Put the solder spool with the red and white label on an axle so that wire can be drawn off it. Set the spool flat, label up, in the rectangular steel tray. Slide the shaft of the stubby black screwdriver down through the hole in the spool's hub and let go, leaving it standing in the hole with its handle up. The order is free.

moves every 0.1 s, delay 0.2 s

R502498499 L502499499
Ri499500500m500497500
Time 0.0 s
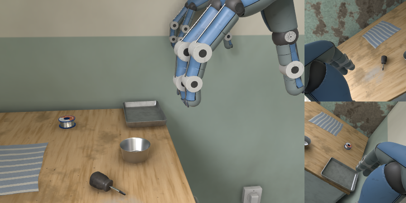C520 R543540512500600500401500488154t526483696i537667699m507668700r478668694e615397457 L537536367500600500599500512154t526517696i537333698m507332700r478331694e616408288

Ri496500500m500469498r500484502
R501498499i493500499m501431477r500434490 L501498499
Ri492500499m503415440r502407454
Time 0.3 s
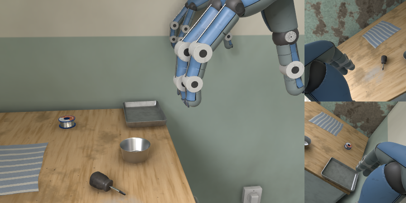C520 R543540512500600500401500488154t526483696i537667699m507667700r478668694e615397457 L537536367500600500599500512154t526517696i537333698m507332700r478331694e616408288

Ri494501499m503440434r504423417
Rm503476454r504466428
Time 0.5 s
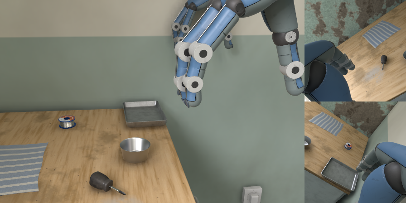C520 R543540512500600500401500488139t526483696i533666698m507630694r478641695e615397457 L537536367500600500599500512154t526517696i537333698m507332700r478331694e616409288

Ri499500500m501494482
Rm500498490r500500489
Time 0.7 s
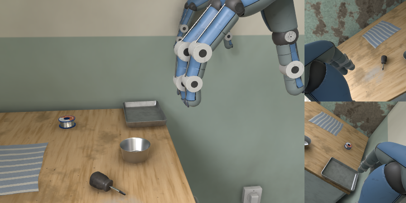C520 R543540512500600500401500488113t526483696i528667697m509575644r480570645e615397457 L537536367500600500599500512154t526517696i537333698m507332700r478331694e616409288

Rt500501500i500499500m500500493
R493500496501499501500t500509502i499491503r500500499
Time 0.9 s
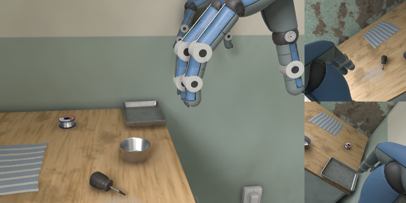C520 R543540512500600500401500488111t527482696i527668697m511570627r482565609e615397457 L537536367500600500599500512154t526517696i537333698m507332700r478331694e616409288

R480503492502498501500t500514502i499486502
R463507487503496501500t500514501i500482501
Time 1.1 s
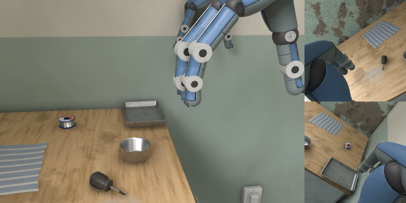C520 R543540512500600500401500488110t527482696i527667698m510570621r482564607e615397457 L537536367500600500599500512154t526517696i537333698m507332700r478331694e616409288

R449511482505495502500i500488500
R440514480506494502500t500504500i500489500
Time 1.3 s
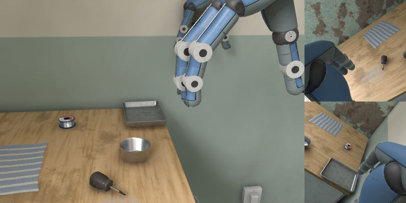C520 R541541511500600500401500487099t526489698i526658700m511570620r482564606e614397457 L537536367500600500599500512154t526517696i537333698m507332700r478331694e616409288

R437515478507493503500i500487500
R436515478507493504500t500503498i500488500e465528492
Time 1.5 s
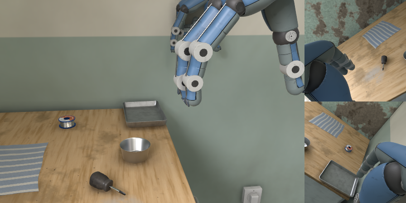C520 R533543509499600502401500485085t526498700i527647700m511570620r482564606e610400455 L537536367500600500599500512154t526517696i537333698m507332700r478331694e616409288

R437515478508492505500t500510500i500489500e466529494
R437516478508492505500t500512500i500489500
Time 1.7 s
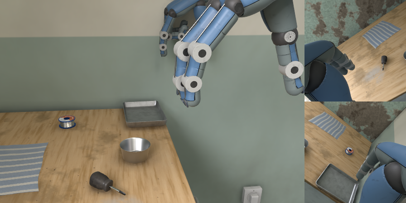C520 R523546505499600506402500481080t527499698i526640700m511570620r482564606e604404453 L536536367500600500599500512154t526517696i537333698m507332700r478331694e616409288

R437516479508491506500t500511500i500495500
R436517478508491506500t500510500i500495500
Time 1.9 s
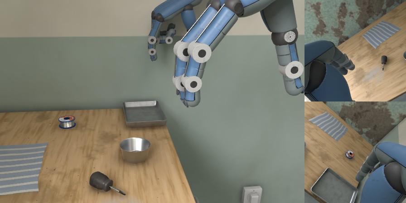C520 R512549502498600509403500477072t527503698i526633700m511570620r482564606e599408451 L537536367500600500599500512154t526517696i537333698m507332700r478331694e616408288

R436518478508491506500t500511500i500498500
R437519478509491506500t500511500
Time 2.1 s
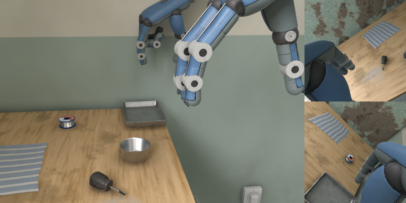C520 R502552499496599513404500472061t527511698i527626700m511570620r482564606e593413448 L537536367500600500599500512154t526517696i537333698m507332700r478331694e616408288

R437520478509491506500t500501500i500496500m500500499
R438521479509491506500t500508499i501488499m500500496r500501496
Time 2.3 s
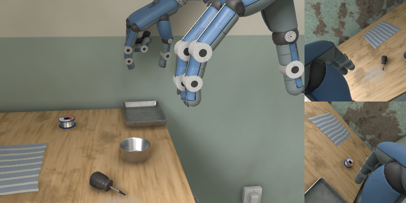C520 R491555496493598517406499467054t527517698i527625700m511570620r482564606e588418447 L537536367500600500599500512154t526517696i537333698m507332700r478331694e616408288

R438523478509491506500t500501500i500498500m500499500r499500500
R439524479509491506500t500511499i500495499m500500498r500500498
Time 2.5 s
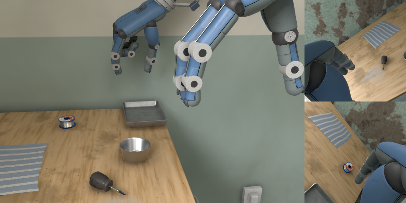C520 R480559492490597522407499462049t527522698i527624700m511570620r482564606e583425444 L537536367500600500599500512154t526517696i537333698m507332700r478331694e616408288

R439525479509490507500t500500501i499507500m500500502r500499502
R440527479508490507500t500499500
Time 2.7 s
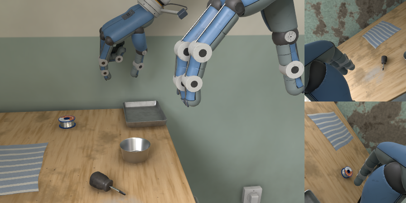C520 R470563489487596525410499457042t527525698i527617699m511570617r482565604e578432442 L537536367500600500599500512154t526517696i537333698m507332700r478331694e616408288

R441528480508491507500m500500502r500500502
R443530481508491506500
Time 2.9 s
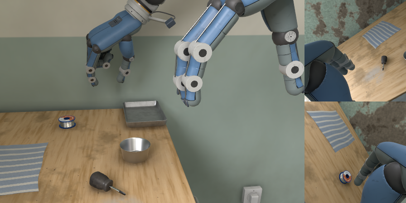C520 R460567486484594529412500453039t527529698i527619699m511570618r482565605e574440440 L537536367500600500599500512154t526517696i537333698m507332700r478331694e616408288

R446531482507492506500
R453528483506493506500
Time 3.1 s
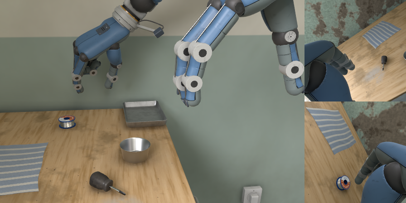C520 R450572483481593532415500448045t527526698i526624699m511570619r482564606e569449439 L537536367500600500599500512154t526517696i537333698m507332700r478331694e616408288

R463524486505494506500
R476515491
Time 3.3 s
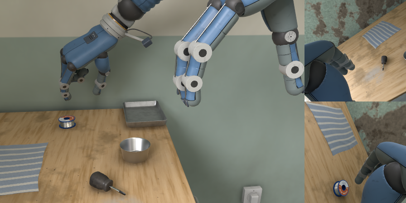C520 R440577480478591535417501444046t527525698i526624699m511570619r481565607e566460439 L537536367500600500599500512154t526517696i537333698m507332700r478331694e616408288

R488507495
hold
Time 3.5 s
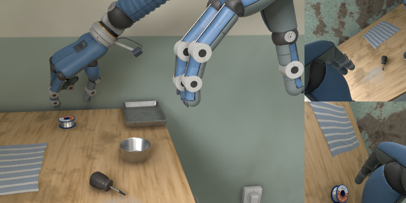C520 R433582478476590537419502442046t527525698i526624699m511570619r481565607e563470439 L537536367500600500599500512154t526517696i537333698m507332700r478331694e616408288

hold
hold
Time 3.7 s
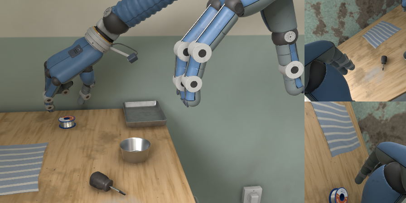C520 R429584477474589538420501440046t527525698i526624699m511570619r481565607e563474439 L537536367500600500599500512154t526517696i537333698m507332700r478331694e616408288

hold
R502508502
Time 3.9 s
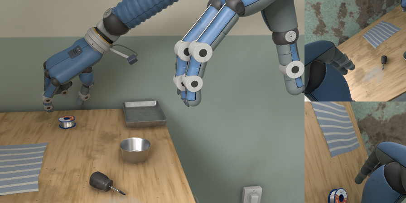C520 R429584477472588537420500440046t527525698i526624699m511570619r481565607e562474440 L537536367500600500599500512154t526517696i537333698m507332700r478331694e616408288

R501519504
R501529505
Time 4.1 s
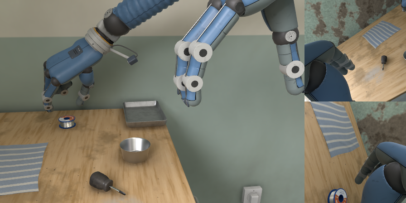C520 R429584477472588537420500440046t527525698i526624699m511570619r481565607e562474440 L537536367500600500599500512154t526517696i537333698m507332700r478331694e616408288

R501531504
R502526502
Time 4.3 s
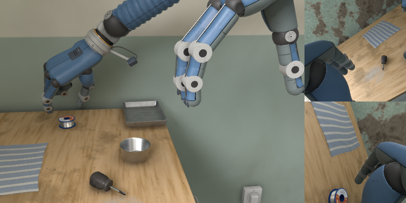C520 R429587477472588537420500440046t527525698i526624699m511570619r481565607e562476441 L537536367500600500599500512154t526517696i537333698m507332700r478331694e616408288

R503519500
R503510499
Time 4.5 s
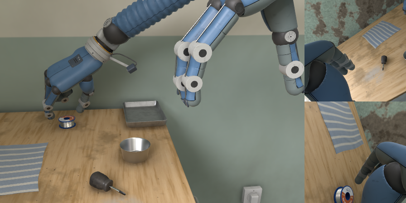C520 R428593478472589537420500440046t527525698i526624699m511570619r481565607e562481443 L537536367500600500599500512154t526517696i537333698m507332700r478331694e616408288

hold
hold
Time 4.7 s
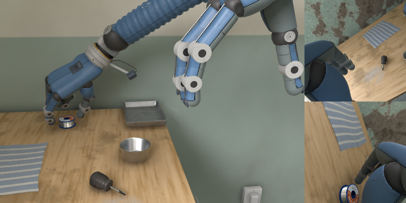C520 R428597478472588537420500440046t527525698i526624699m511570619r481565607e561484443 L537536367500600500599500512154t526517696i537333698m507332700r478331694e616408288

hold
hold
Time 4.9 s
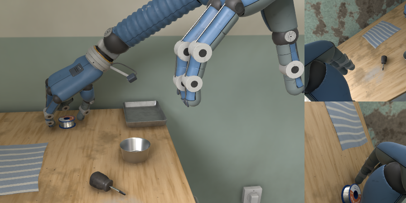C520 R428598478472588537420500440046t527525698i526624699m511570619r481565607e561485444 L537536367500600500599500512154t526517696i537333698m507332700r478331694e616408288

Rt500513500i500492500
Rt500517500i501489500
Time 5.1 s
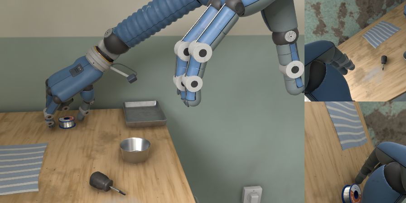C520 R428599478472588537420500440046t527525698i526624699m511570619r481565607e561485444 L537536367500600500599500512154t526517696i537333698m507332700r478331694e616408288

Rt500515500i501489500
Rt500506500i501489500
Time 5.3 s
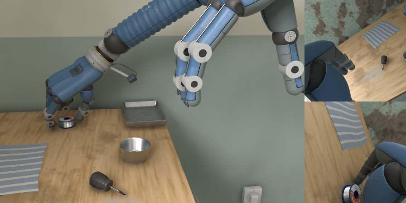C520 R428599478472588537420500440037t527532698i526620699m511570619r481565607e561485444 L537536367500600500599500512154t526517696i537333698m507332700r478331694e616408288

Rt500499500i500498500
Rt500502499i500498499m500500499r500500499
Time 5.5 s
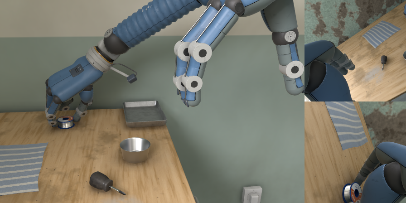C520 R428599478472588537420500440025t527541698i527614700m511570619r481565607e561485444 L537536367500600500599500512154t526517696i537333698m507332700r478331694e616408288

Rt500508498i500496499m500500495r500500495
Rt501511498i501493499m500499495
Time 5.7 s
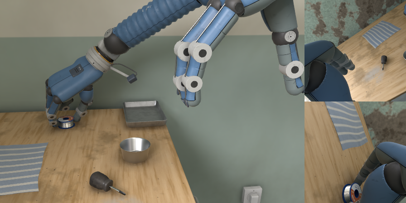C520 R428599478472588537420500440026t527539698i527613700m511570619r481565607e561485444 L537536367500600500599500512154t526517696i537333698m507332700r478331694e616408288

Rm500499495r500500495
Rt500509499i501491499m500500495r500500495
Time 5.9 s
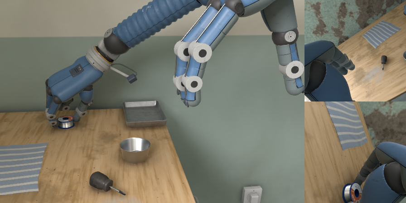C520 R428599478472588537420500440023t527542697i527612699m511570616r481565603e561485444 L537536367500600500599500512154t526517696i537333698m507332700r478331694e616408288

R504491500m500500495
R506481500i501491498m500500495r500501496
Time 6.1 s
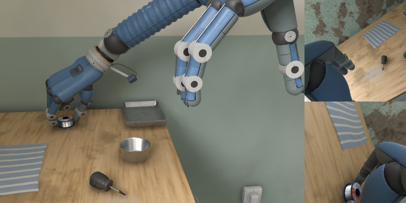C520 R428599478472588537420500440020t527544697i528611699m511569613r482565601e561485444 L537536367500600500599500512154t526517696i537333698m507332700r478331694e616408288

R512468503t500509498i501490498m500500495r500501496e501481501
R522457506m500500495r500501496e504462499
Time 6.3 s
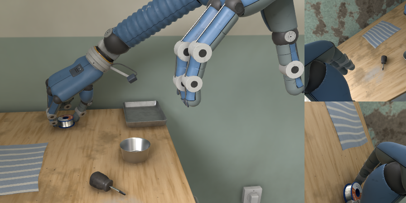C520 R428598478472588537420500440020t527544698i528611700m511569610r482565598e561485444 L537536367500600500599500512154t526517696i537333698m507332700r478331694e616408288

R535454513m500500495r500501496e507449503
R548459519e512443507
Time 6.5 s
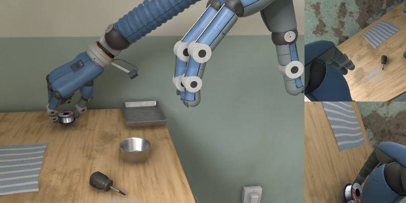C520 R429593479471588538420499440020t527544698i528610699m511570606r481566595e562481443 L537536367500600500599500512154t526517696i537333698m507332700r478331694e616408288

R557469523m500502498r500502497
R563481526
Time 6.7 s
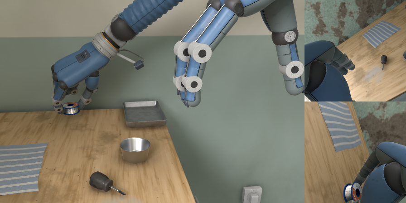C520 R434586481470588538420499440020t527544698i528610699m511569603r481566592e563470443 L537536367500600500599500512154t526517696i537333698m507332700r478331694e616408288

R566490526
R567496526
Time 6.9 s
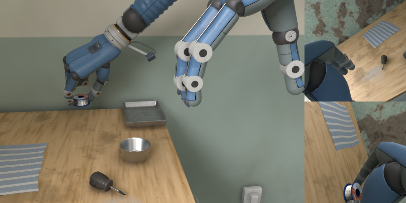C520 R443581485470587538420498440020t527544698i528610699m511571602r481568591e566458445 L537536367500600500599500512154t526517696i537333698m507332700r478331694e616408288

R567501525500500497500
R567505525
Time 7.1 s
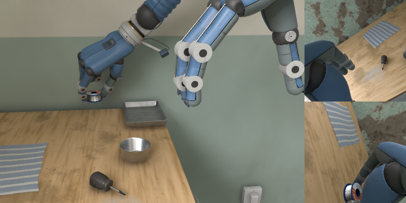C520 R453580490469587538420498440021t527544698i528610699m511571602r481568590e569449448 L537536367500600500599500512154t526517696i537333698m507332700r478331694e616408288

R565509524
R562511523
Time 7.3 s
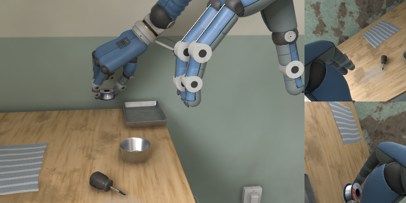C520 R464580494469587538420498440021t527544698i528610699m511571602r481568590e572443450 L537536367500600500599500512154t526517696i537333698m507332700r478331694e616408288

R555512520
R545511516
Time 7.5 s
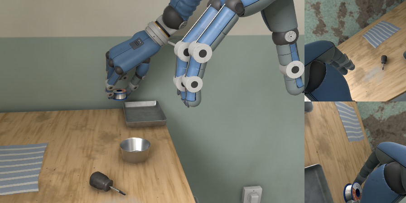C520 R474581498469587538420498440021t527544698i528610699m511571602r481568590e574440451 L537536367500600500599500512154t526517696i537333698m507332700r478331694e616408288

R531508510
R518504505
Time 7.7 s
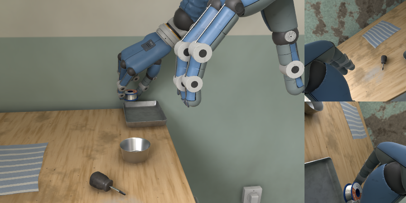C520 R483583502470587538420499440021t527544698i528610699m511571602r481568590e575438452 L537536367500600500599500512154t526517696i537333698m507332700r478331694e616408288

hold
hold
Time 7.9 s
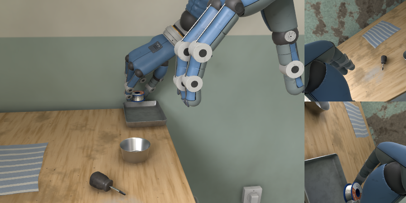C520 R487585504470588538420499440021t527544698i528610699m511571602r481568590e575438454 L537536367500600500599500512154t526517696i537333698m507332700r478331694e616408288

hold
hold
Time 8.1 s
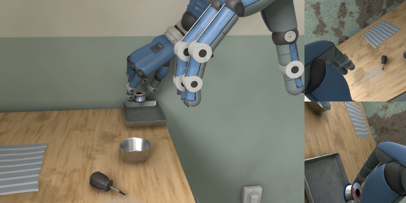C520 R488585504471588538420500440021t527544698i528610699m511571602r481568590e576438454 L537536367500600500599500512154t526517696i537333698m507332700r478331694e616408288

hold
R501498499
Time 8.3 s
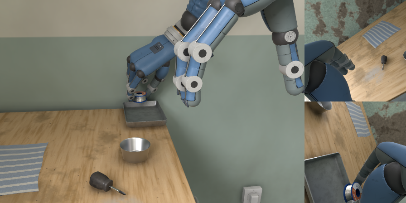C520 R488585504472588538420500440021t527544698i528610699m511571602r481568590e576438454 L537536367500600500599500512154t526517696i537333698m507332700r478331694e616408288

R502497499
R502497498
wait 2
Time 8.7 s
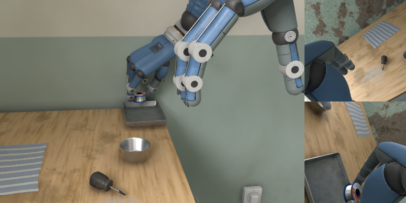C520 R489585504472588538420500440021t527544698i528610699m511571602r481568590e576438454 L537536367500600500599500512154t526517696i537333698m507332700r478331694e616408288

R502497499
hold
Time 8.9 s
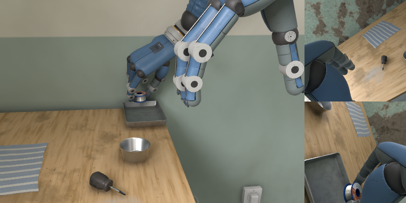C520 R489585504472588538420500440021t527544698i528610699m511571602r481568590e576437454 L537536367500600500599500512154t526517696i537333698m507332700r478331694e616408288

hold
R507505493
R511513488
R513523485
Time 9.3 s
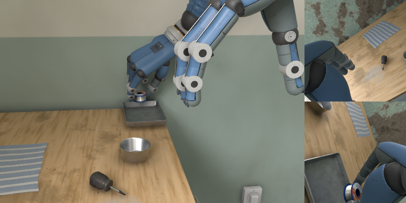C520 R489585504472588538420500440021t527544698i528610699m511571602r481568590e576437454 L537536367500600500599500512154t526517696i537333698m507332700r478331694e616408288

R512527487
R508526491
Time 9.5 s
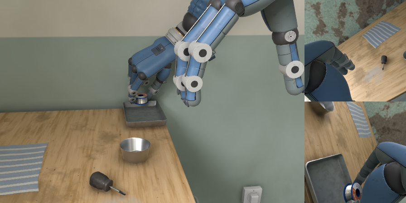C520 R490588502472588538420500440021t527544698i528610699m511571602r481568590e575438453 L537536367500600500599500512154t526517696i537333698m507332700r478331694e616408288

R505521495
R503512497
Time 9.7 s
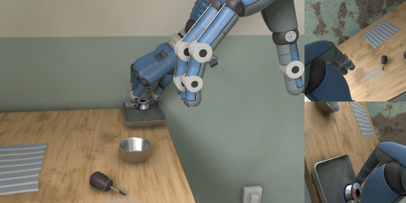C520 R492592500472588538420500440021t527544698i528610699m511571602r481568590e574441451 L537536367500600500599500512154t526517696i537333698m507332700r478331694e616408288

hold
hold
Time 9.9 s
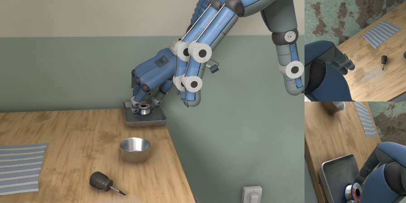C520 R493596500472588538420500440021t527544698i528610699m511571602r481568590e572444451 L537536367500600500599500512154t526517696i537333698m507332700r478331694e616408288

hold
hold
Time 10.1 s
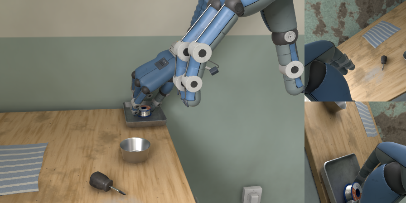C520 R493597500472588538420500440021t527544698i528610699m511571602r481568590e571445451 L537536367500600500599500512154t526517696i537333698m507332700r478331694e616408288

hold
Rt500505499i500495499
Rt500499500i500499500
Rt500499500i500501500
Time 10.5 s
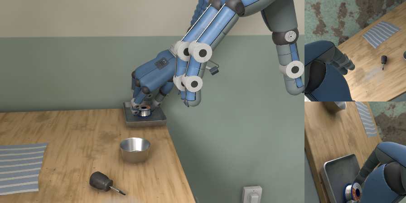C520 R493597500472588538420500440021t527544698i528610699m511571602r481568590e571445451 L537536367500600500599500512154t526517696i537333698m507332700r478331694e616408288

Rt500498500i500503500
Rt500497500i500504500
Rt500489500i500508500m500499504r500499504
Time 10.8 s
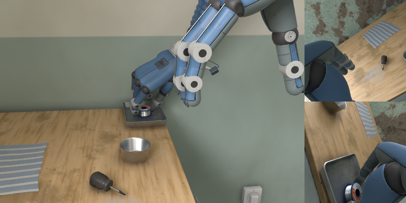C520 R493597500472588538420500440023t527542698i527611700m511571602r481568590e571445451 L537536367500600500599500512154t526517696i537333698m507332700r478331694e616408288

Rt500482500i499514500m500499509r500498508
Rt500486500i499513500m500498512r500496510
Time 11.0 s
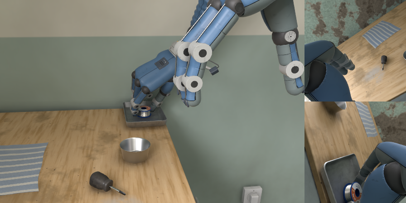C520 R493597500472588538420500440026t527541698i527614700m511571602r481568590e571445451 L537536367500600500599500512154t526517696i537333698m507332700r478331694e616408288

Rt499494500i499504500m500500510r500498510
Rt500499500i500498500m500500508r500499507
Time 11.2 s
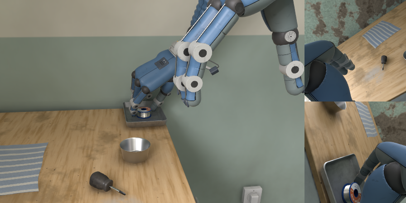C520 R493597500472588538420500440038t527532698i527621700m511570607r482567594e571445451 L537536367500600500599500512154t526517696i537333698m507332700r478331694e616408288

Rr500500505
hold
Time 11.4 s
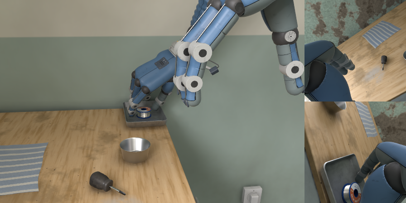C520 R493597500472588538420500440048t527525698i526628700m511569614r482564601e571445451 L537536367500600500599500512154t526517696i537333698m507332700r478331694e616408288

Ri500499500m500500501
hold
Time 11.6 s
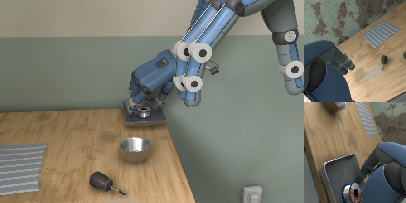C520 R493597500472588538420500440046t527525698i526625700m511570618r482564605e571445451 L537536367500600500599500512154t526517696i537333698m507332700r478331694e616408288

hold
R500485495i500501500
R499472489500500501500e506486491
R494459475500501502500e510476477
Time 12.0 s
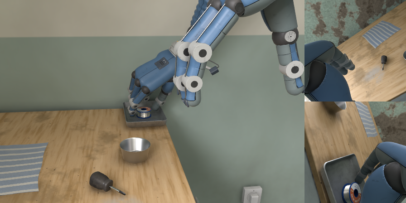C520 R493597500472588538420500440046t527525698i526624700m511570619r482564606e571445451 L537536367500600500599500512154t526517696i537333698m507332700r478331694e616408288

R492457461501502502500
R487462447501503503500
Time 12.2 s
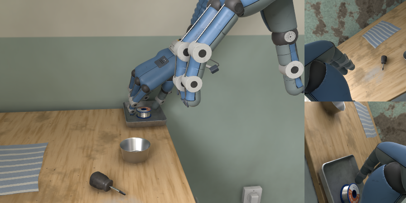C520 R492594499471588538420500440046t527525698i526625700m511570619r482564606e572443450 L537536367500600500599500512154t526517696i537333698m507332700r478331694e616408288

R484469440501503503500
R483477436
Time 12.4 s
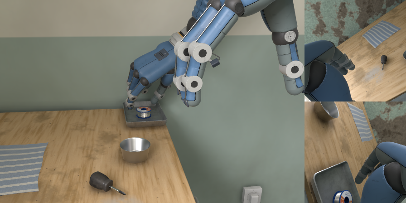C520 R491587494470588538420498441047t527525698i526625700m511570619r482564606e575438445 L537536367500600500599500512154t526517696i537333698m507332700r478331694e616408288

R482482435499501501500
R482486434498500500500
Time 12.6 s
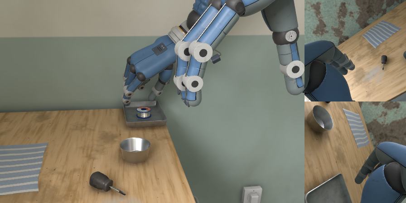C520 R489582484470587539418497442047t527525698i526625700m511570619r482564606e577434436 L537536367500600500599500512154t526517696i537333698m507332700r478331694e616408288

R481489434496499498500
R481492434494496496500
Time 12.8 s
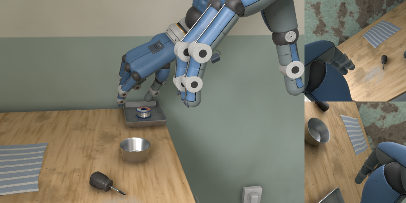C520 R486579474469587539418497443047t527525698i526625700m511570619r482564606e579432427 L537536367500600500599500512154t526517696i537333698m507332700r478331694e616408288

R481494435493495494500e500495519
R483495441492493493500e497496539
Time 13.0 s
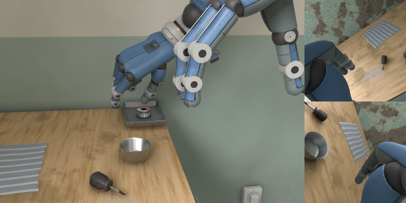C520 R483577463470588538418497443047t527525698i526625700m511570619r482564606e581431422 L537536367500600500599500512154t526517696i537333698m507332700r478331694e616408288

R485497447491493492500
R487498454491492493500
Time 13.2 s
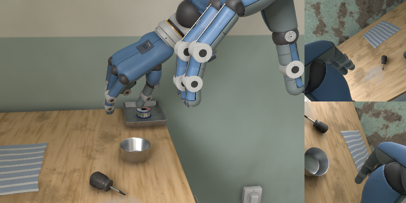C520 R480577452473590535419498442047t527525698i526625700m511570619r482564606e582429423 L537536367500600500599500512154t526517696i537333698m507332700r478331694e616408288

R489497464491493494500e491511577
R490495473492494496500e491515559
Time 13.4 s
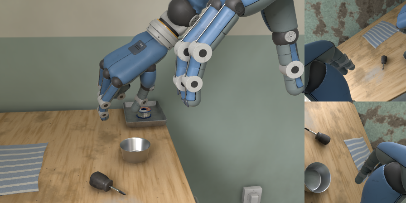C520 R477577442477592531421500439047t527525698i526625700m511570619r482564606e582428429 L537536367500600500599500512154t526517696i537333698m507332700r478331694e616408288

R491496480493495497500e490517534
R493497481493496497500e489518505
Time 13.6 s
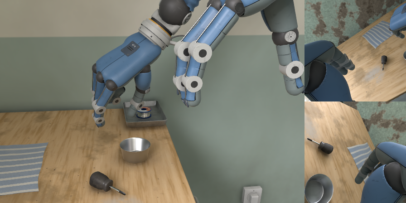C520 R476578435480594526423502436047t527525698i526625700m511570619r482564606e581428440 L537536367500600500599500512154t526517696i537333698m507332700r478331694e616408288

R494500481494496496500e487519482
R494501479494496495500e486522468
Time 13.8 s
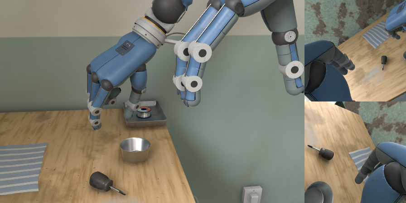C520 R474577432482596523425502434047t527525698i526625700m511570619r482564606e580429447 L537536367500600500599500512154t526517696i537333698m507332700r478331694e616408288

R491503470492493492500
R487504461490490489500
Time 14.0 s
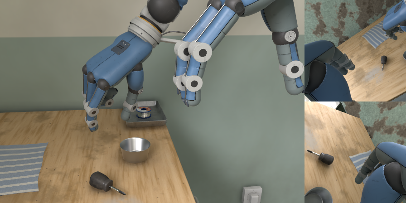C520 R472577428483597519427501432047t527525698i526625700m511570619r482564606e579431445 L537536367500600500599500512154t526517696i537333698m507332700r478331694e616408288

R485507454488488486500
R484509453488488486500
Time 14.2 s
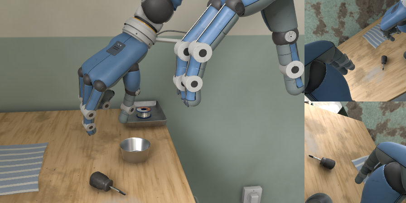C520 R471578424486598515429501430047t527525698i526625700m511570619r482564606e577434440 L537536367500600500599500512154t526517696i537333698m507332700r478331694e616408288

R485511456488489486500
R487511460489489488500
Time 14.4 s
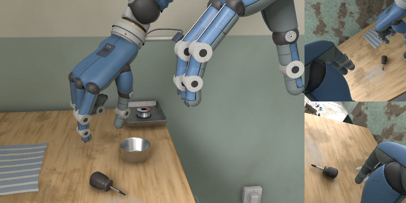C520 R469579417494600507434502425047t527525698i526625700m511570619r482564606e573441433 L537536367500600500599500512154t526517696i537333698m507332700r478331694e616408288

R489510467490491490500
R492509474491493493500
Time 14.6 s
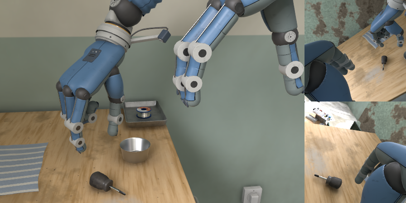C520 R467581409503600501440502420047t527525698i526625700m511570619r482564606e569452430 L537536367500600500599500512154t526517696i537333698m507332700r478331694e616408288

R496506484494496496500
hold
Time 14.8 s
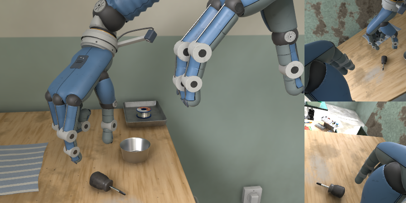C520 R465583402511599496446503416047t527525698i526625700m511570619r482564606e565463430 L537536367500600500599500512154t526517696i537333698m507332700r478331694e616408288

R501499496
hold
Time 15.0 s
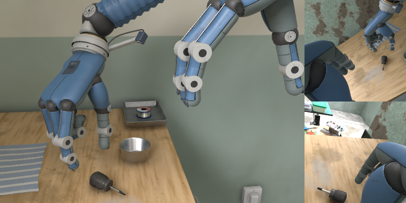C520 R464585399515599493449502414047t527525698i526625700m511570619r482564606e563472431 L537536367500600500599500512154t526517696i537333698m507332700r478331694e616408288

hold
hold
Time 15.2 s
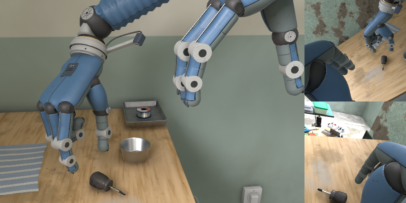C520 R464585398516598492449501414047t527525698i526625700m511570619r482564606e563474431 L537536367500600500599500512154t526517696i537333698m507332700r478331694e616408288

R509506495t500506500i500493500
R517514490i501489500
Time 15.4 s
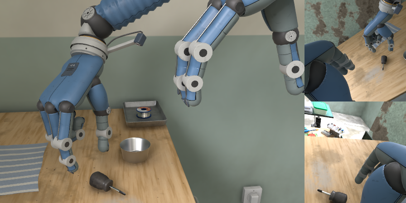C520 R464585398515599492449501414047t527525698i526625700m511570619r482564606e563473431 L537536367500600500599500512154t526517696i537333698m507332700r478331694e616408288

R521524487t500506500i500495500
R520528488t500505500i500495500e497514498
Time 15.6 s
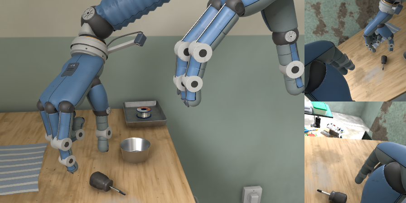C520 R464585398515599491449500414045t527526698i526624700m511570619r482564606e563473431 L537536367500600500599500512154t526517696i537333698m507332700r478331694e616408288

R514527492500499500500t500504500
R508523496t500502500
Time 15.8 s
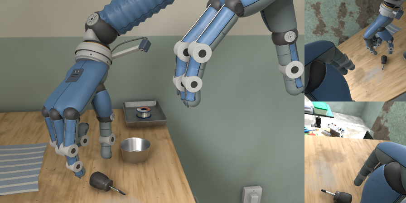C520 R467589396515599491449500414037t527530698i527617700m511570619r482564606e564471430 L537536367500600500599500512154t526517696i537333698m507332700r478331694e616408288

R504514499t500506499i501494499m500500497r500501498
Rt500503500i500498500m500501500r500501500
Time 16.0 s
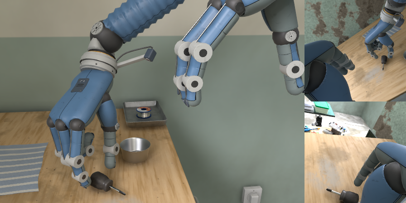C520 R470594394515599492449500414033t527533698i527616700m511570619r482564606e564472429 L537536367500600500599500512154t526517696i537333698m507332700r478331694e616408288

Rt500501500i500501500r500500501
hold
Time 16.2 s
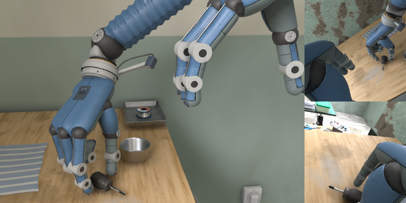C520 R470598394515599492449500414031t527535698i527614700m511570618r482564606e563474430 L537536367500600500599500512154t526517696i537333698m507332700r478331694e616408289

hold
hold
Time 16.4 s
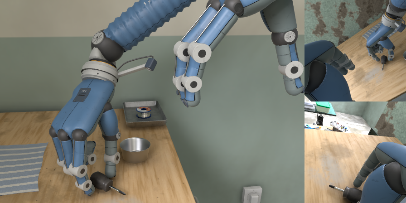C520 R470598394515598491450500414029t527537698i527613700m511570618r482565606e563474430 L537536367500600500599500512154t526517696i537333698m507332700r478331694e616408289

hold
hold
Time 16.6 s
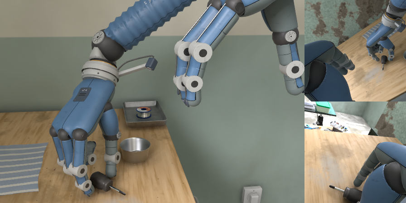C520 R470598394515599491450500414030t527536698i527615700m511570619r482564607e563474430 L537536367500600500599500512154t526517696i537333698m507332700r478331694e616408288

hold
R503498500
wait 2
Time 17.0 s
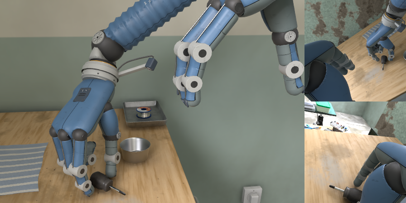C520 R470598394515599491450500414031t527536698i527615700m511571619r482564607e563474430 L537536367500600500599500512154t526517696i537333698m507332700r478331694e616408288

hold
Rt500503500i500497500
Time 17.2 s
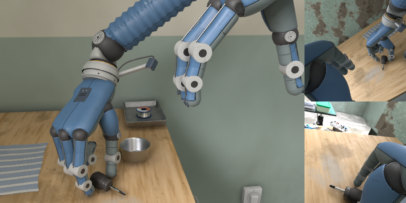C520 R471598394515599491450500414031t527536698i527615700m511571619r482564607e563474430 L537536367500600500599500512154t526517696i537333698m507332700r478331694e616408288

Rt500511500i501489500
hold
Rt500510500i501489500
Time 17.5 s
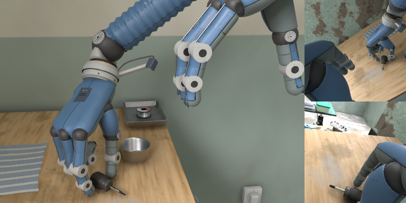C520 R471598394515599491450500414028t527538698i527613700m511570619r482564607e563474430 L537536367500600500599500512154t526517696i537333698m507332700r478331694e616408288

Rt500498500i499500500
Rt500503499i500495499m500499499r500500498
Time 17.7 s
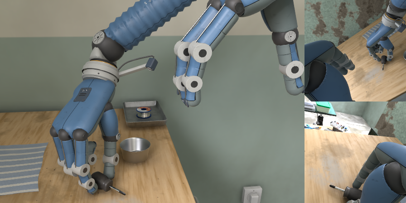C520 R471598394515599491450500414016t527546698i528605700m511571619r482564607e563474430 L537536367500600500599500512154t526517696i537333698m507332700r478331694e616408288

R502498499t501511497i502488497m500499495r500500495
Rt502519495i503481495
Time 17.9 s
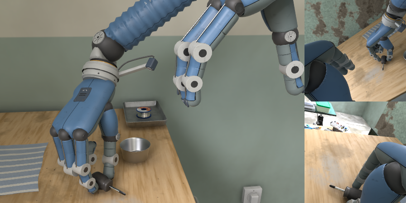C520 R471598394515599491450500414016t527545698i528604700m511571619r482564606e563474430 L537536367500600500599500512154t526517696i537333698m507332700r478331694e616408288

Rm500499495r500500495
Rt502520495i503481494m500500495r500500495
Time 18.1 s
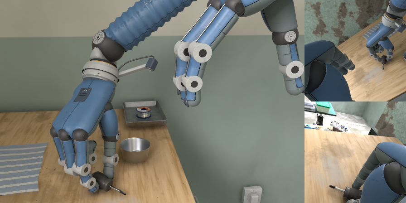C520 R471598394515599491450500414013t527547697i529602699m511570616r482565603e563474430 L537536367500600500599500512154t526517696i537333698m507332700r478331694e616408288

R502495500m500500495r500501495
R503486501m500500495r500501496
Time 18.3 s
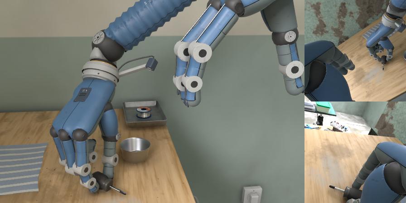C520 R471598394515599491450500414012t527548697i529602699m511569613r482565600e563474430 L537536367500600500599500512154t526517696i537333698m507332700r478331694e616408288

R503473505500500501500m500500495r500501496
R505458514501500502500m500500495r500501496
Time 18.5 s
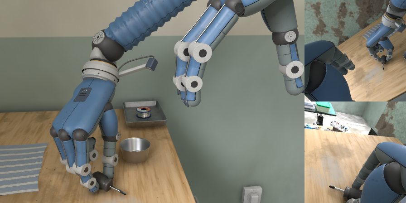C520 R471598394515599491450500414012t527548697i529602699m511570610r482565597e563474430 L537536367500600500599500512154t526517696i537333698m507332700r478331694e616408288

R508448526502501504500m500500495r500501496
R513449538506501509500
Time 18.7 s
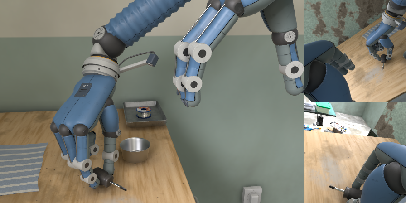C520 R471594395514599491449500414012t527548697i529601699m511570606r482566594e563471430 L537536367500600500599500512154t526517696i537333698m507332700r478331694e616408288

R516454547510502513500m500502498r500502498e521436511
R519462553513502517500
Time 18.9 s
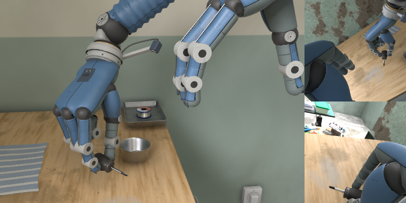C520 R472586399511599492449499414011t527548697i529601699m511570603r481567592e565463431 L537536367500600500599500512154t526517696i537333698m507332700r478331694e616408288

R520469557514502519500
R520476560515502519500
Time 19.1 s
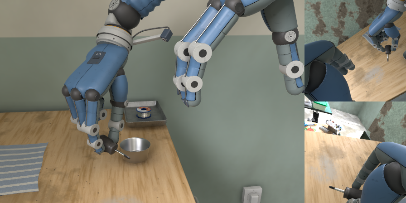C520 R473579408502600498448499415012t527548697i529601699m511571602r481568591e569450432 L537536367500600500599500512154t526517696i537333698m507332700r478331694e616408288

R520482559515501519500e526460545
R517487549513501515500e520475546
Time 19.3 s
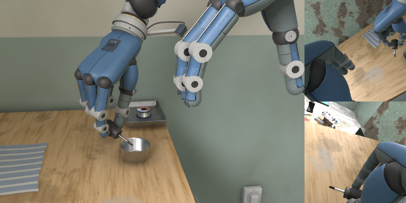C520 R476574417490599505446499416012t527548697i529601699m511572602r481568590e575438437 L537536367500600500599500512154t526517696i537333698m507332700r478331694e616408288

R514492535509500510500e514488543
R510495524506500507500e508497534
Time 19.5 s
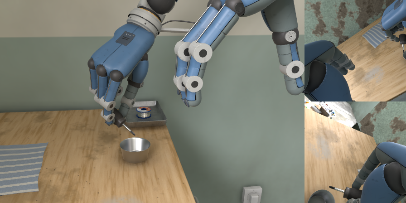C520 R478572428479597514445500416012t527548697i529601699m511572602r481568590e580429444 L537536367500600500599500512154t526517696i537333698m507332700r478331694e616408288

R508496519505500506500
R508496517505501506500e505503529
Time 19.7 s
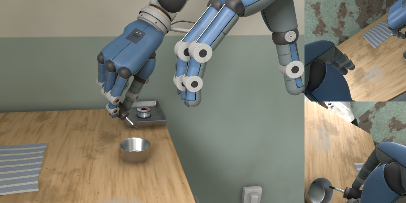C520 R479570434473594519445501416012t527548697i529601699m511572602r481568590e584425455 L537536367500600500599500512154t526517696i537333698m507332700r478331694e616408288

R509496518505501506500e505503526
R511498518505500505500e502500508
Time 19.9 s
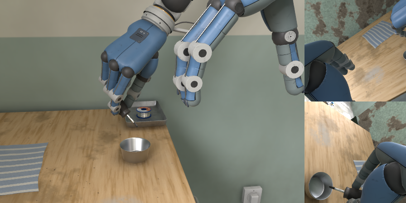C520 R480570437470593521445501417012t527548697i529601699m511572602r481568590e586424462 L537536367500600500599500512154t526517696i537333698m507332700r478331694e616408288

R511498519505500506500e498496485
R511499518505500506500e495494466
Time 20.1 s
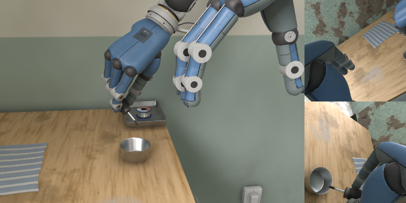C520 R480569441467591524444501417012t527548697i529601699m511572602r481568590e588424468 L537536367500600500599500512154t526517696i537333698m507332700r478331694e616408288

R510500519506501507500e493496460
R509499519506501507500e493499462
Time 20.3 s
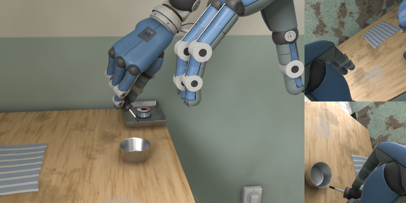C520 R481569445463589526444501417012t527548697i529601699m511572602r481568590e589422467 L537536367500600500599500512154t526517696i537333698m507332700r478331694e616408288

R509499523507501508500e492502462
R512500535509501511500e489507454
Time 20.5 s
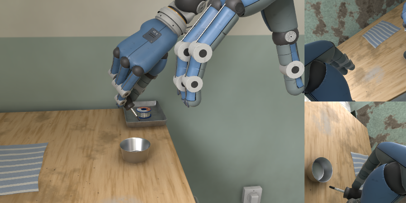C520 R482569448460587528444501417012t527548697i529601699m511572602r481568590e589420459 L537536367500600500599500512154t526517696i537333698m507332700r478331694e616408288

R516501547512502515500e485514450
R518503557515503519500e480523454
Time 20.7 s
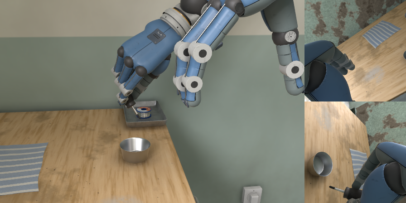C520 R483569452456584531444501417012t527548697i529601699m511572602r481568590e588419453 L537536367500600500599500512154t526517696i537333698m507332700r478331694e616408288

R519504560516503520500
R518506562517503521500
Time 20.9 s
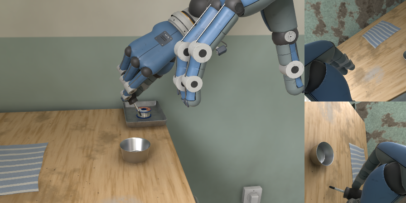C520 R485569460448578536443500418012t527548697i529601699m511572602r481568590e587419446 L537536367500600500599500512154t526517696i537333698m507332700r478331694e616408288

R518508562517503520500
R517511561517504520500
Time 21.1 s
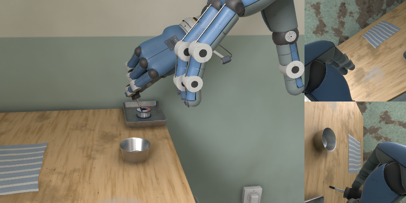C520 R488569471440568542442499419012t527548697i529601699m511572602r481568590e584423440 L537536367500600500599500512154t526517696i537333698m507332700r478331694e616408288

R516513557516504518500
R514513548513503515500
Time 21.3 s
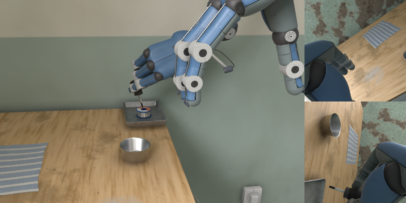C520 R490570481433556548441499419012t527548697i529601699m511572602r481568590e580429439 L537536367500600500599500512154t526517696i537333698m507332700r478331694e616408288

R512511536510502512500
R508506521507501508500
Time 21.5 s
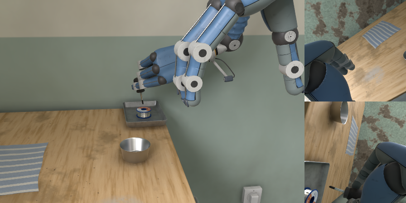C520 R491571491429545554439499421012t527548697i529601699m511572602r481568590e575437440 L537536367500600500599500512154t526517696i537333698m507332700r478331694e616408288

R505503509
R502499501502501501500
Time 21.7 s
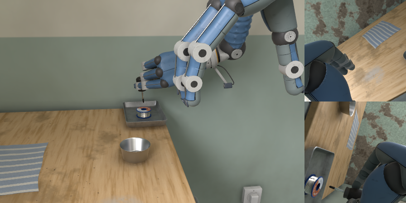C520 R493573497426537556439499421012t527548697i529601699m511572602r481568590e571445443 L537536367500600500599500512154t526517696i537333698m507332700r478331694e616408288

hold
hold
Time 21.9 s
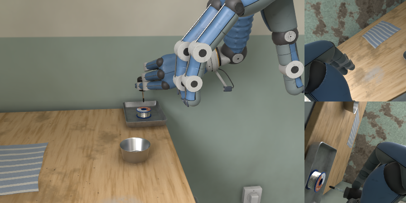C520 R493573499425534557439499421012t527548697i529601699m511572602r481568590e570448445 L537536367500600500599500512154t526517696i537333698m507332700r478331694e616408288

Rt503519495i502482495m500501499
hold
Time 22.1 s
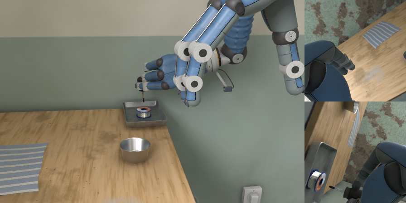C520 R493573499426534558438499421012t527548697i529601699m511572602r481568590e570448444 L537536367500600500599500512154t526517696i537333698m507332700r478331694e616408288

hold
R500498498
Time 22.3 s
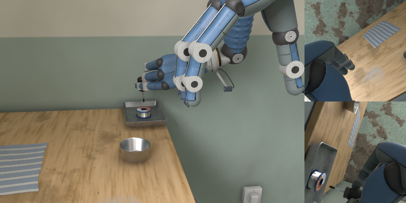C520 R493573499426534558438500421013t527548697i529601699m511572601r481568590e570448444 L537536367500600500599500512154t526517696i537333698m507332700r478331694e616408288

R500498498
hold
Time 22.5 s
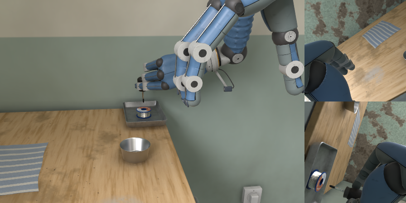C520 R493573499426534558438500421013t528548697i528602699m511573601r481568590e570448444 L537536367500600500599500512154t526517696i537333698m507332700r478331694e616408288

hold
R501499499
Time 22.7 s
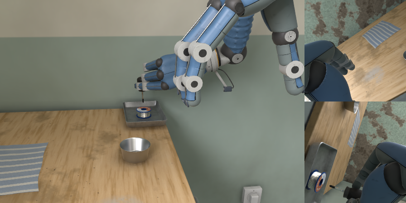C520 R493573499426534558438500421013t528548697i528602699m511573601r481568590e570448444 L537536367500600500599500512154t526517696i537333698m507332700r478331694e616408288

R501504499
R501511499
R502516499
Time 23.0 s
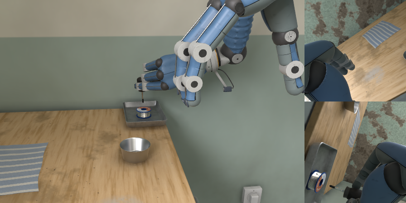C520 R493574499426534558438500421013t528548697i528602699m511573601r481568590e570448444 L537536367500600500599500512154t526517696i537333698m507332700r478331694e616408288

R501518499
R501519500
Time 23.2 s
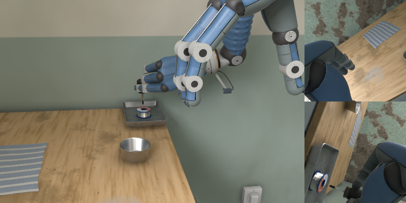C520 R493576499426535558438500421013t528548697i528602699m511573601r481568590e569450444 L537536367500600500599500512154t526517696i537333698m507332700r478331694e616408288

R500518500
R500517501
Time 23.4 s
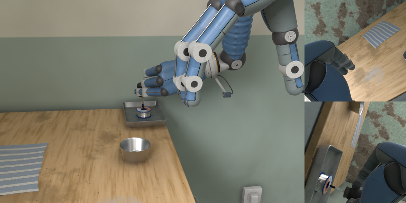C520 R493579499426534558438500421013t528548697i528602699m511573601r481568590e568453445 L537536367500600500599500512154t526517696i537333698m507332700r478331694e616408288

R499513501
R499508501
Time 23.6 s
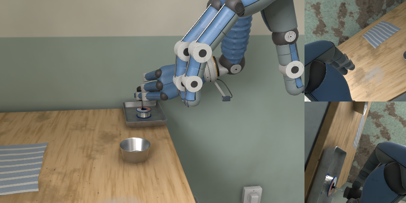C520 R493583499426534558438500421013t528548697i528602699m511573601r481568590e567456445 L537536367500600500599500512154t526517696i537333698m507332700r478331694e616408288

hold
hold
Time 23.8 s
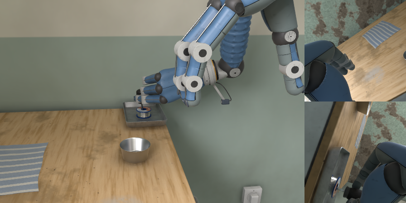C520 R492585499426534558438500421013t528548697i528602699m511573601r481568590e566459446 L537536367500600500599500512154t526517696i537333698m507332700r478331694e616408288

R502499499500500500500
hold
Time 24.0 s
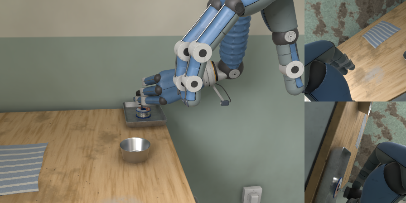C520 R492586499426534558438500421013t527548697i528602699m511573601r481568590e566460446 L537536367500600500599500512154t526517696i537333698m507332700r478331694e616408288

R501499499
Rt501509498i501490498
Rt501500500i500499500
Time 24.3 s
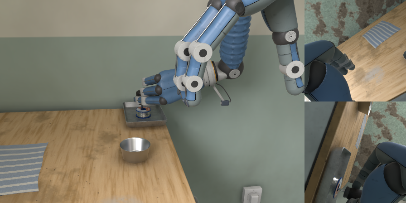C520 R492586499426534558438499421013t527548697i528602699m511573601r481568590e566460446 L537536367500600500599500512154t526517696i537333698m507332700r478331694e616408288

Rt500498500i500501500
Rt501497500i500502500
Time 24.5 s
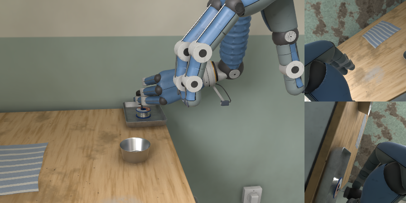C520 R492586499426534558438499421013t527548697i528602700m511573601r481568590e566460446 L537536367500600500599500512154t526517696i537333698m507332700r478331694e616408288

Rt501497500i500503500
Rt500492500i499508500m500500503r500499504
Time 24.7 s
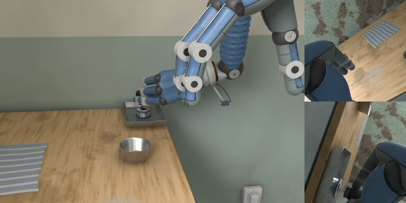C520 R492586499426534558438499421015t527547697i528603700m511573601r481568590e566460446 L537536367500600500599500512154t526517696i537333698m507332700r478331694e616408288

Rt499488500i498512499m500495507r500498508
Ri498510500m500497512r500498508
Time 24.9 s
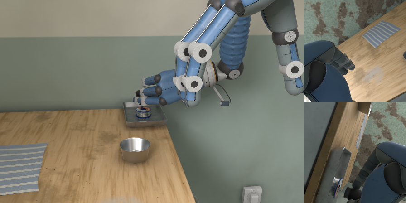C520 R492586499426534558438500421018t527545697i528605700m511573601r481568590e566460446 L537536367500600500599500512154t526517696i537333698m507332700r478331694e616408288

Rt499494500i499506500m499498512r500499509
Rm499501510r500498508
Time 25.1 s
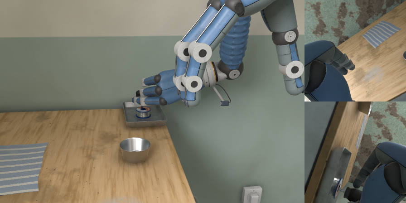C520 R492586499426534558438500421027t527538697i527612700m511571604r482567595e566460446 L537536367500600500599500512154t526517696i537333698m507332700r478331694e616408288

Rm499502505
Rm500501503r500499503
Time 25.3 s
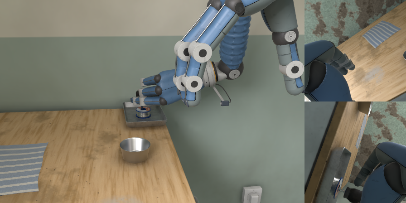C520 R492586499426534558438500421033t526534697i526617700m511569613r482566600e566460446 L537536367500600500599500512154t526517696i537333698m507332700r478331694e616408288

R504492497m500501502
R508483494
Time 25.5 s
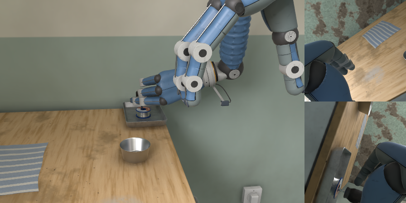C520 R492586499426534558438500421035t526533697i526618700m511569617r482565605e566460446 L537536367500600500599500512154t526517696i537333698m507332700r478331694e616408288

R514469489
R518457485
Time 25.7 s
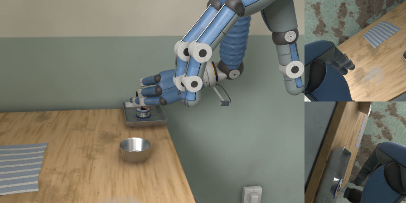C520 R492586499426534558438500421035t526533697i526618700m511570618r482564606e566460446 L537536367500600500599500512154t526517696i537333698m507332700r478331694e616408288

R520449484
R520444484
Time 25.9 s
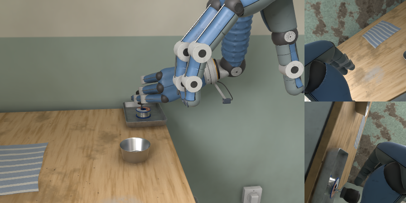C520 R494582498426534558438499421036t526533697i526618700m511570619r482564606e567457445 L537536367500600500599500512154t526517696i537333698m507332700r478331694e616408288

R517445487e523453485
R513449490
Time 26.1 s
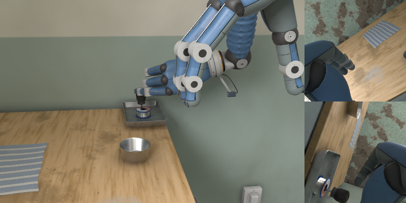C520 R497575495426534558438499421036t526533697i526618700m511570619r482564606e569449442 L537536367500600500599500512154t526517696i537333698m507332700r478331694e616408288

R509461494
R505475497
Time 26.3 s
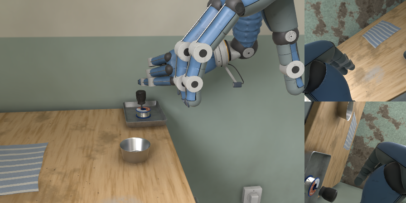C520 R500566493426534558438500421036t526533697i526618700m511570619r482564606e573441439 L537536367500600500599500512154t526517696i537333698m507332700r478331694e616408288

hold
hold
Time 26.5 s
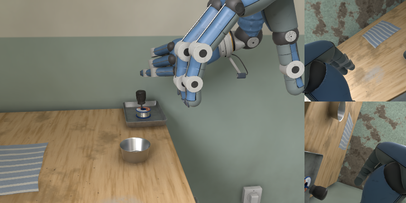C520 R502558492426534558438500421036t526533697i526618700m511570619r482564606e577433437 L537536367500600500599500512154t526517696i537333698m507332700r478331694e616409288

hold
hold
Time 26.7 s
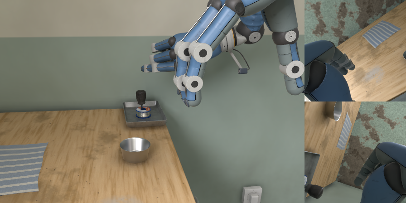C520 R502556492426535558438500421036t526533697i526618700m511570619r482564606e579431436 L537536367500600500599500512154t526517696i537333698m507332700r478331694e616409288

hold
hold
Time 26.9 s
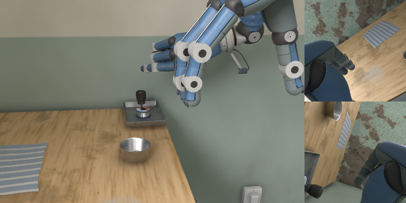C520 R502556492426534558438500421036t526533697i526618700m511570619r482564606e579431436 L537536367500600500599500512154t526517696i537333698m507332700r478331694e616409288

hold
R502498499
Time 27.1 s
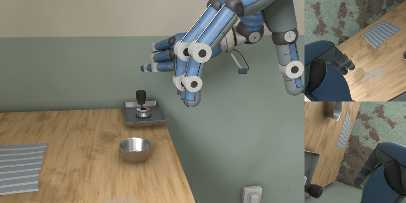C520 R502556492426534558438500421036t526533697i526618700m511570619r482564606e579431436 L537536367500600500599500512154t526517696i537333698m507332700r478331694e616408288

hold
hold
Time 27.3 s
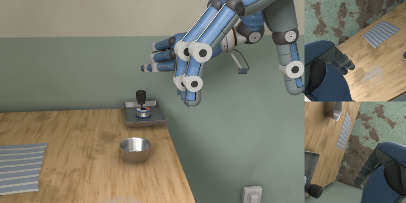C520 R502556492426534558438500421036t526533697i526618700m511570619r482564606e579431436 L537536367500600500599500512154t526517696i537333698m507332700r478331694e616408288

hold
hold
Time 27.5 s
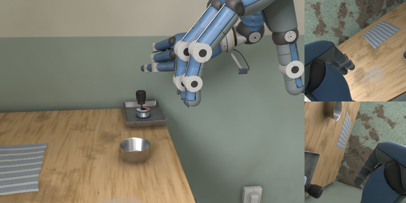C520 R502556492426534558438500421036t526533697i526618700m511570619r482564606e579431436 L537536367500600500599500512154t526517696i537333698m507332700r478331694e616408288

hold
hold
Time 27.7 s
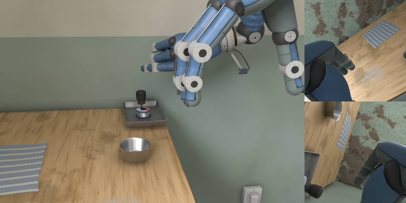C520 R502556492426534558438500421036t526533697i526618700m511570619r482564606e579431436 L537536367500600500599500512154t526517696i537333698m507332700r478331694e616409288

done
